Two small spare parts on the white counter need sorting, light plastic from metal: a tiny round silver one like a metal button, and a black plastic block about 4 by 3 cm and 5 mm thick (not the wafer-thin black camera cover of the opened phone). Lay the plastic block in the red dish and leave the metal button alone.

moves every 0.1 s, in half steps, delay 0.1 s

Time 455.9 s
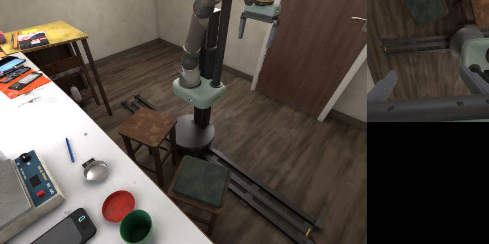C544 R562577437500600500429500571110e519561503

hold
B500504500
B500515500
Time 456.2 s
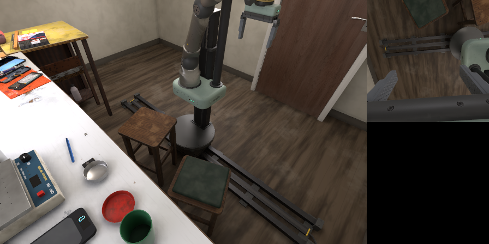C544 R563577437500600500429500571110e519561503

B500529500
B500542500
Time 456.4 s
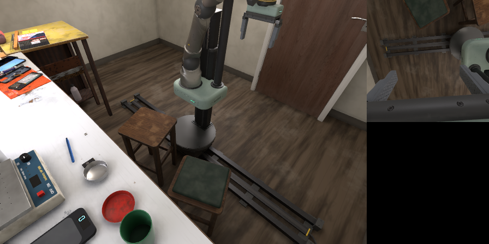C544 R567577433500600500429500571110e523561499

B500551500
B500557501
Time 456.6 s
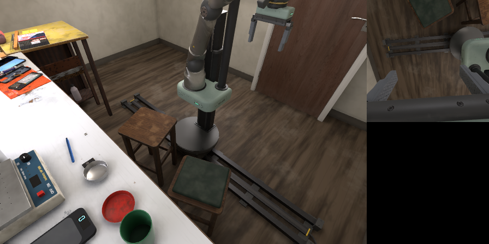C544 R575577425500600500429500571110e531561491

B500559501
B500557500
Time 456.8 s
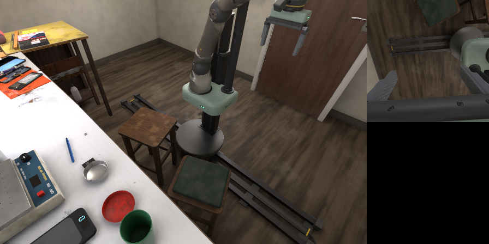C544 R587577413500600500429500571110e540561481

B500551500
B500542500
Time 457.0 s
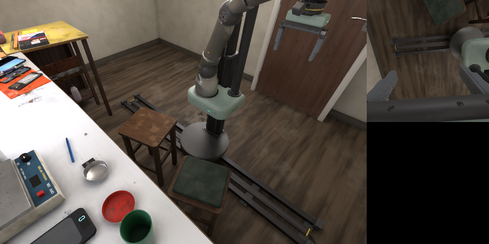C544 R593577407500600500429500571110e549561473

B500530500
B500517500
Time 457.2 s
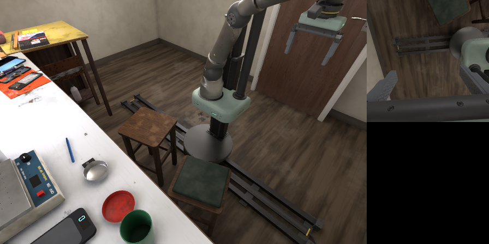C544 R599577401500600500429500571110e554561468

hold
hold
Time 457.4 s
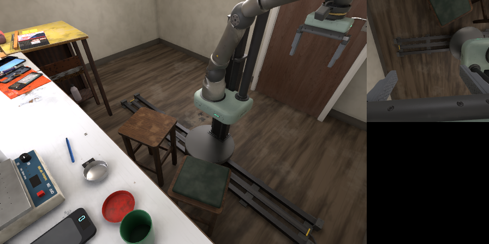C544 R599577400500600500429500571110e555561467

hold
hold
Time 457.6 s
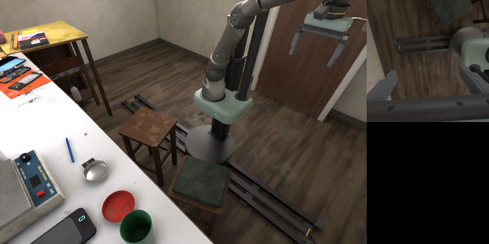C544 R599577401500600500429500571110e555561467

hold
R484504497
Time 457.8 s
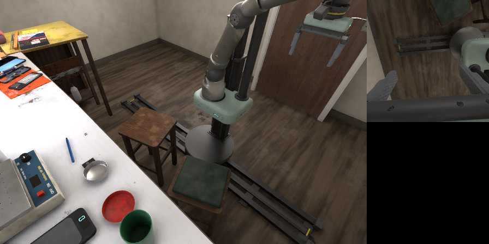C544 R599577401500600500429500571110e555561467

R463508491499500503500
R436512485497500503500
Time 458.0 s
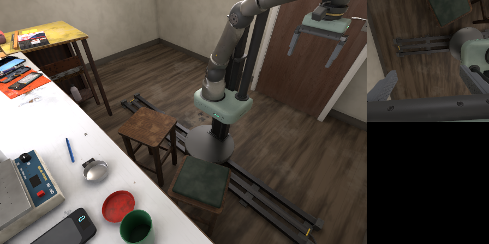C544 R595578400499600500429500571110e553560468

R416518481495498504500
R400520478494498506500
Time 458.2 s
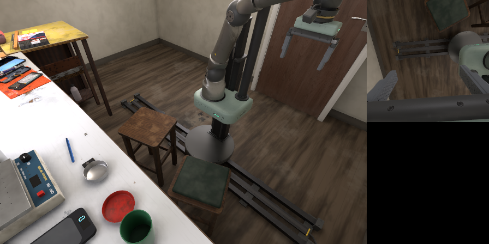C544 R586580398498600498429500570110e549559472

R397522475492500507500
R394522474490500508500
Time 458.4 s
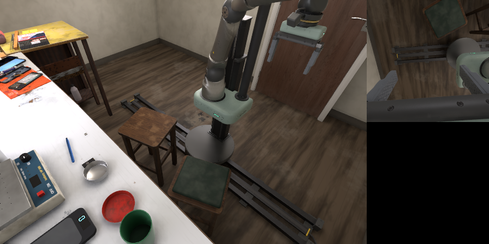C544 R574582395495600495429500570110e546557476

R393522474490500509500
R393522474491500511500
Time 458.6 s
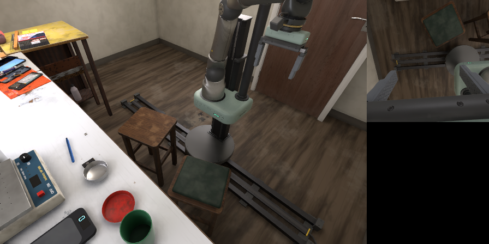C544 R559586391491599490429500570110e543556480

R392522472489500512494
R393522474489500510500
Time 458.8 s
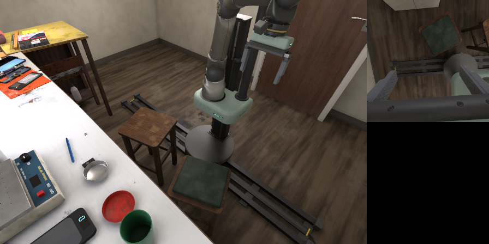C544 R547588388487598486428500570104e542555482

R393522474489498510487
R393522474487498513500
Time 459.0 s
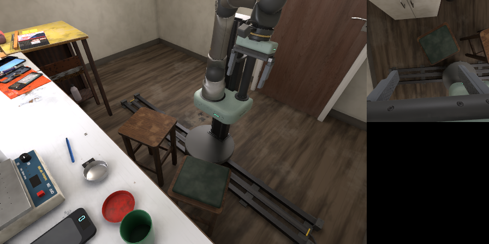C544 R535591386483597482428500569095e540555484

R393522474487500513491
R393520474489500510500
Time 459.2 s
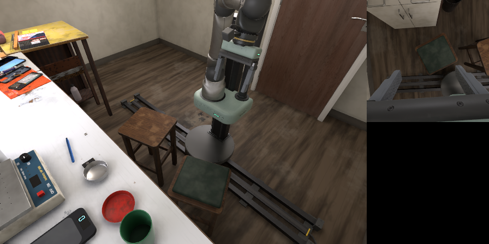C544 R526593384480596479428500569086e539554485

R392520472489500512491
R394522474487500513500
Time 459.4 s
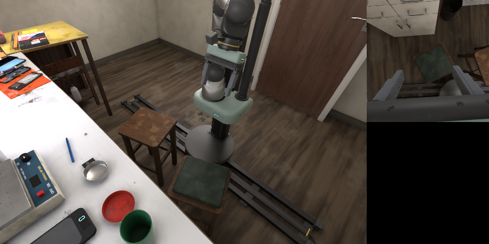C544 R514595381476594475428500569077e537555484

R394522474487500511490
R393522474487498511500
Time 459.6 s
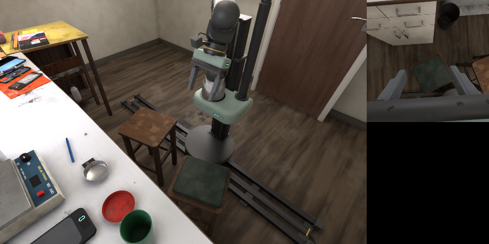C544 R502597378472591470428501569067e535555483

R392522472489498512491
R394520474489500512500
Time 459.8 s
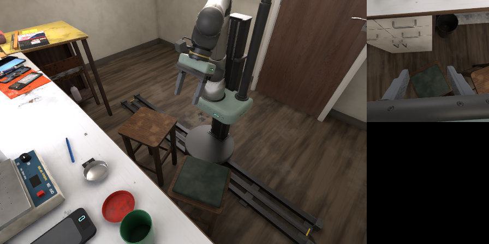C544 R490600375469589466427500568058e533556481

R394522474489500510491
R394520474489500510500
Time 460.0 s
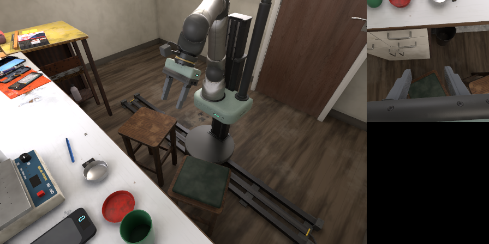C544 R475603372464585462427500568049e529557479

R394522474489500510490
R398526470490500508500
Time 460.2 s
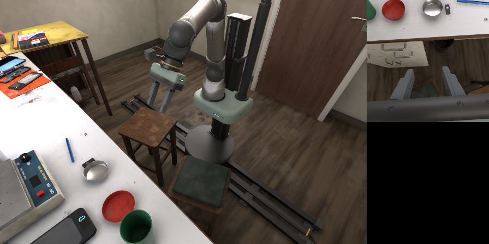C544 R466605369462583459427500568039e526558475

R400530470492500507491
R400538465492498509500
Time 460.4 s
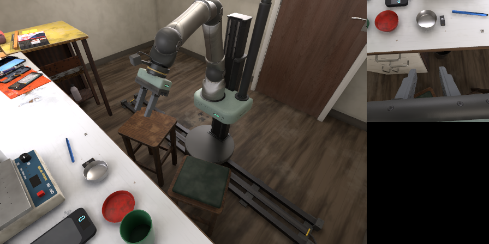C544 R455608366460581457427500568030e521561471

R404542464492498507496
R411550460495500504500
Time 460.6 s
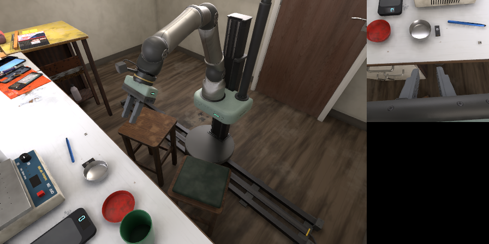C544 R443613362458579455426500568026e515565466

R419556457
R429560458
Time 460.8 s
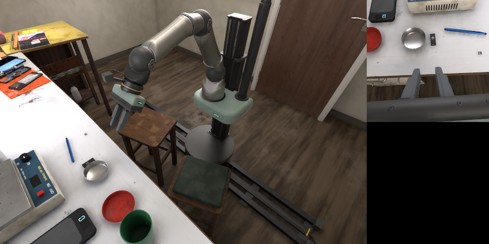C544 R432621357458578454427500568026e508570460

R441560461498500501500
R455554464
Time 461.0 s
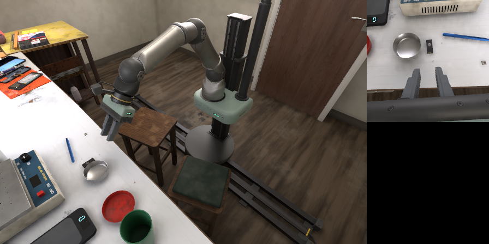C544 R427626353458578454427500568026e503576455

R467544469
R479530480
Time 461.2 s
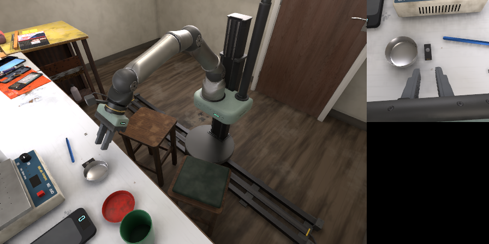C544 R423631350458578454427500568026e500581451

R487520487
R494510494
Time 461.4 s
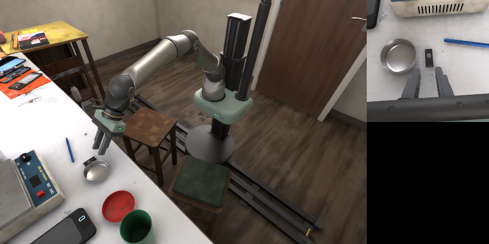C544 R422633349458578454427500568026e498583450

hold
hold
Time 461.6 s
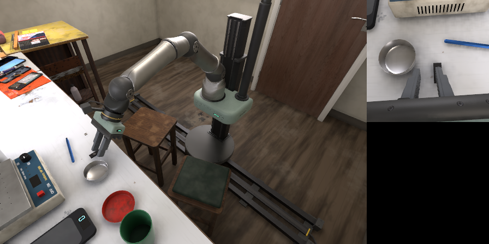C544 R421634348457578454427500568026e498584450

hold
R496500508500502500510
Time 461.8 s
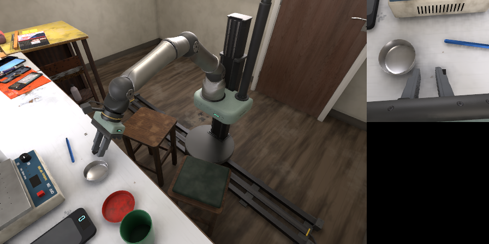C544 R421634348457578454427500568026e498584450

R490498514500504500500
R485500520500508500500
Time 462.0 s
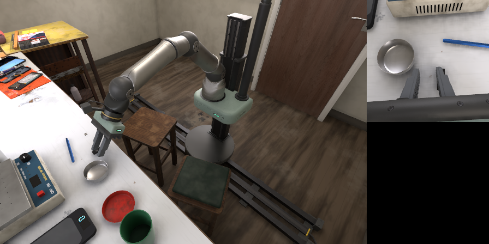C544 R420633350456578455428500570036e498583450

R483506520500510500500
R487510517500508500500
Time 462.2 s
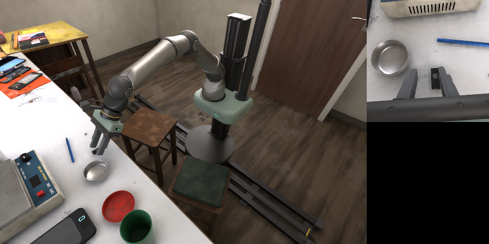C544 R418634353455578456431500572036e498583451

R490514509
R497512503
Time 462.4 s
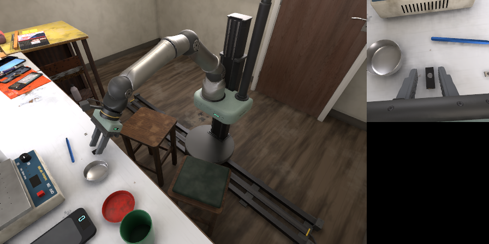C544 R417635353454578457432500573036e498582451

R498510501
hold
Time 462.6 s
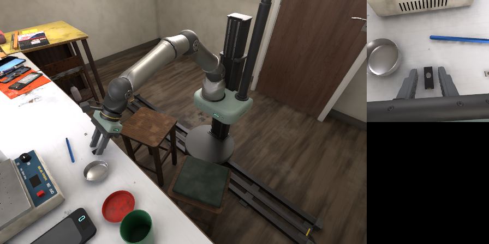C544 R417637353454578457431500573036e498583451

R500502500
hold
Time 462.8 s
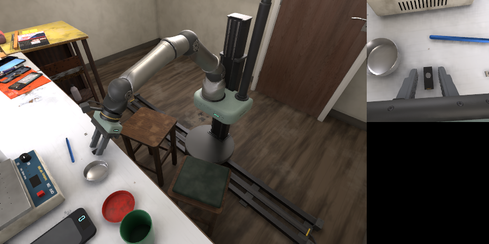C544 R417637353454578457431500573036e498583451

hold
R500500500500500500464
hold
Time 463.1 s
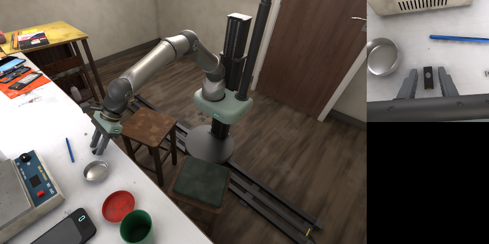C544 R417637353454578457431500573015e498583451

hold
hold
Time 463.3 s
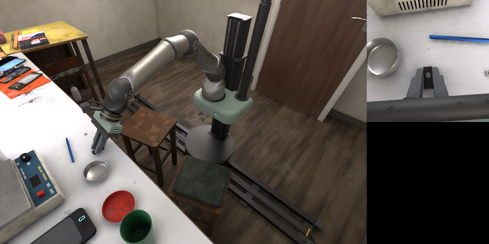C544 R417637353454578457431500573015e498583451

R500498500
R500490500
R500480500
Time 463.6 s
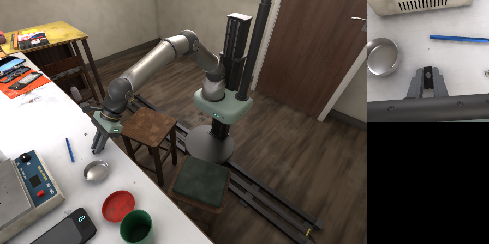C544 R417635353454578457431500573015e498583451

R494464494
R487450485
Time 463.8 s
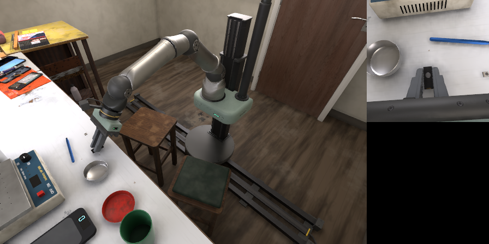C544 R417632353454578457431500573015e498583451

R478456478
R472470473
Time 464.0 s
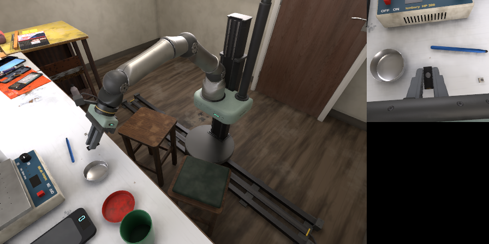C544 R415627351454578457431500573015e496587448

R475484476
R484492484
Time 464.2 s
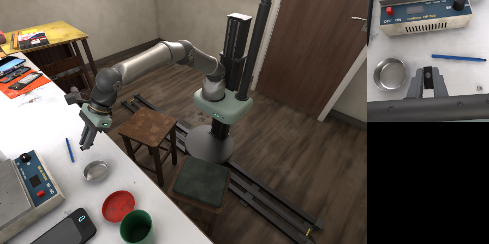C544 R412625348455578457431500573015e493593444

R493496492
hold
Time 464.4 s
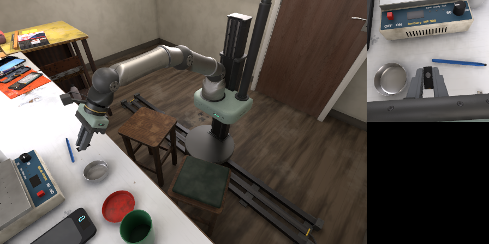C544 R411624347454578457431500573015e491596443

hold
hold
hold
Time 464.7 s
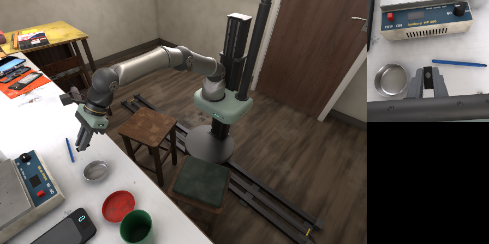C544 R411624347454578457431500573015e492596443

hold
hold
R498500501
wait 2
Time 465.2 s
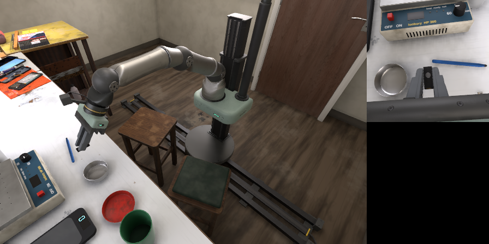C544 R411624347454578457431500573015e491596443

hold
B500503500
B500512500
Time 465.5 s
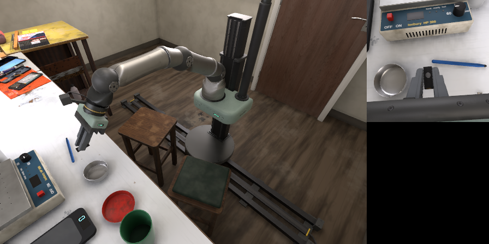C544 R411624347454578457432500573015e492596443

B500526500
B500539500
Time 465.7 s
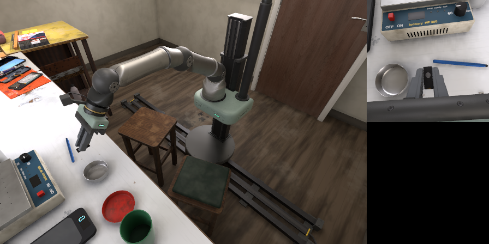C544 R414624343454578457431500573015e495596439

B500549500
B500556499
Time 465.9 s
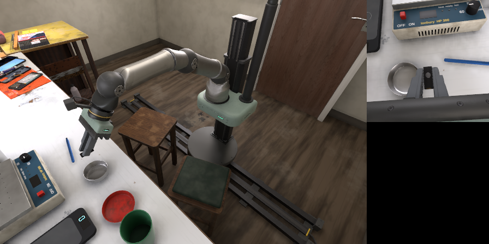C544 R422624336454578457431500573015e503596431

B500559499
B500559499
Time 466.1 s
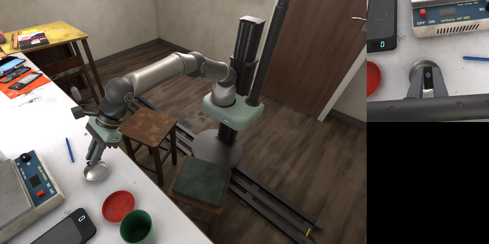C544 R429624329454578457432500573015e512596422

B500556500
B500549500
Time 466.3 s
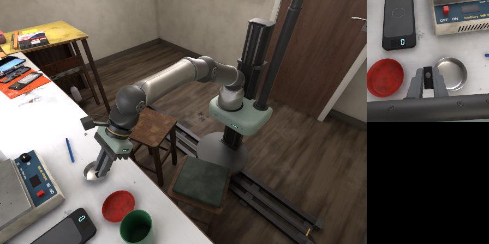C544 R438624319454578457432500573015e521596413

B500539500
B500528500
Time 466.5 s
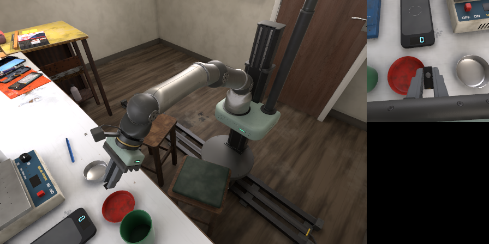C544 R447624311454578457432500573015e528596406

B500515500
hold
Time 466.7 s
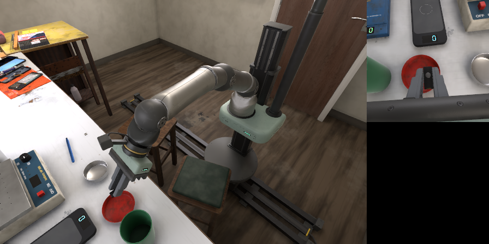C544 R450624308454578457432500573015e531596403

hold
hold
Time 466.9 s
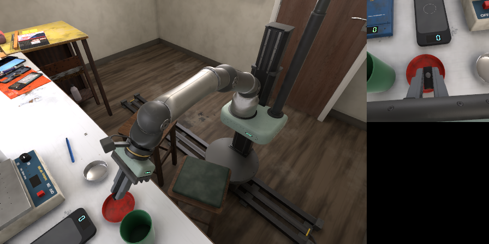C544 R449624308454578457432500573015e530596404

hold
hold
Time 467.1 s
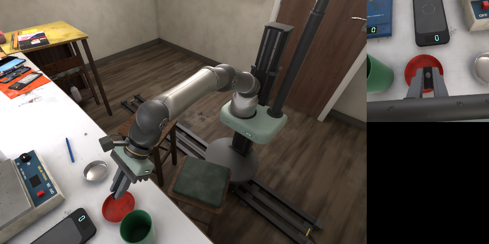C544 R449624308454578457432500573015e530596404

R500506494
R502514487
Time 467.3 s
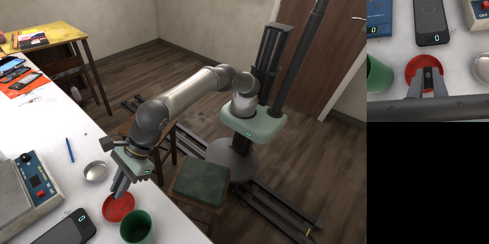C544 R449624308454578457432500573015e530597403

R501526483
R497532484
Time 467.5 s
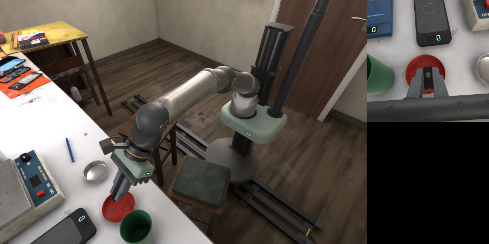C544 R450626306454578457432500573015e530599402

R494534487
R495528491
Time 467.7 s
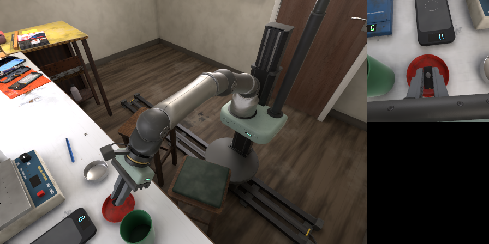C544 R449631304454578457432500573015e529601401

R496524495
R496520495
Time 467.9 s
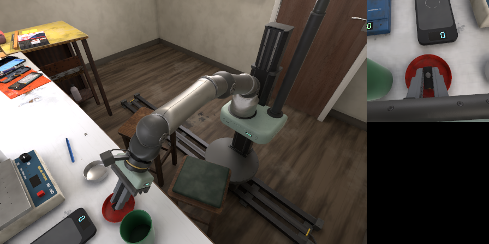C544 R448633304454578457432500573015e529602400

R499512496
R499506498
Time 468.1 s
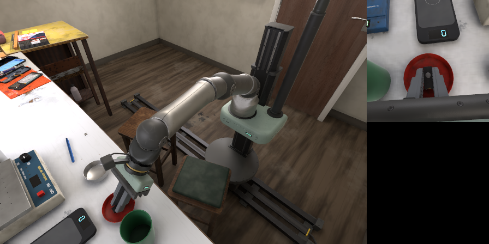C544 R448636303454578457432500573015e529603400

R500502500
hold
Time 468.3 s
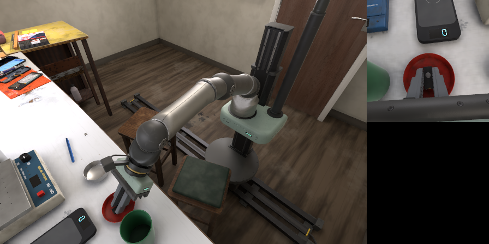C544 R448636303454578457432500573015e529603400

hold
R500500500500500500515
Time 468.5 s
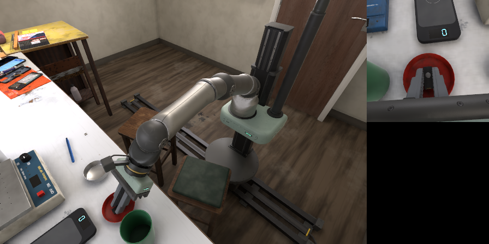C544 R448636303454578457432500573015e529603400

hold
hold
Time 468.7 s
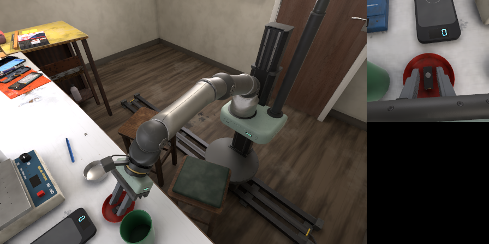C544 R448636303454578457432500573030e529603400

hold
R501496502
R503488501
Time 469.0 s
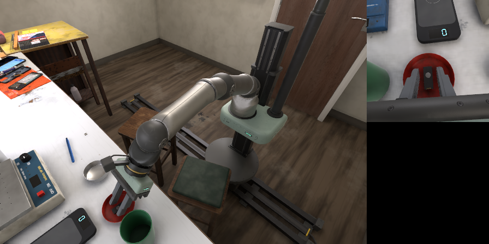C544 R448636303454578457432500573030e529602400

R506472506
R514458512
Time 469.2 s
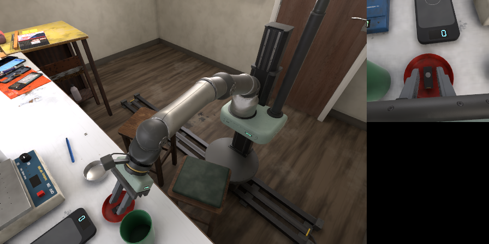C544 R449632304454578457432500573030e529601401

R525444524500500500540
R537436534500500500540
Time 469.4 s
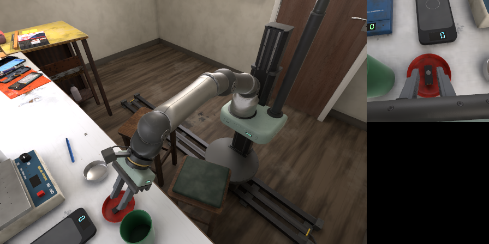C544 R451627306454578457432500573048e532596403

R542432539500500500540
R540436539500500500540
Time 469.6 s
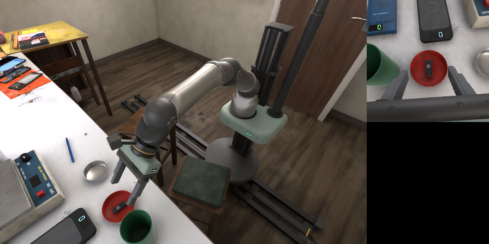C544 R456619310454577457432500573088e536587408

R531452532
R521466520
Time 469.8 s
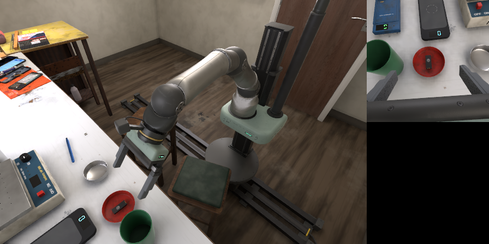C544 R460612315454577456432500573110e539581412

R511482509
R504494505
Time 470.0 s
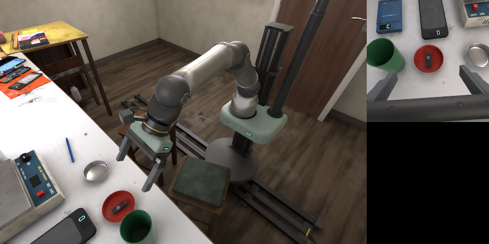C544 R461611315454577457432500573110e541579413

R501500502
hold
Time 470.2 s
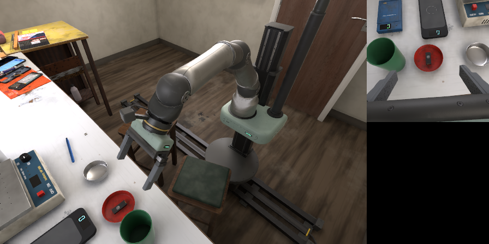C544 R461611316454578457432500573110e541579414

hold
hold
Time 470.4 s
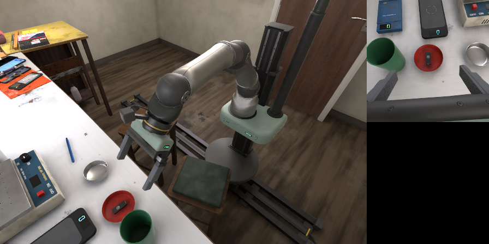C544 R461611316454578457432500573110e541579414

hold
hold
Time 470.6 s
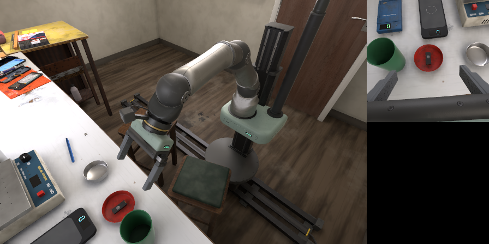C544 R461611316454578457432500573110e541579414

hold
hold
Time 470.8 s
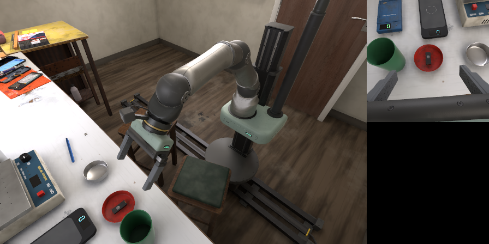C544 R461611316454578457432500573110e541579414

done
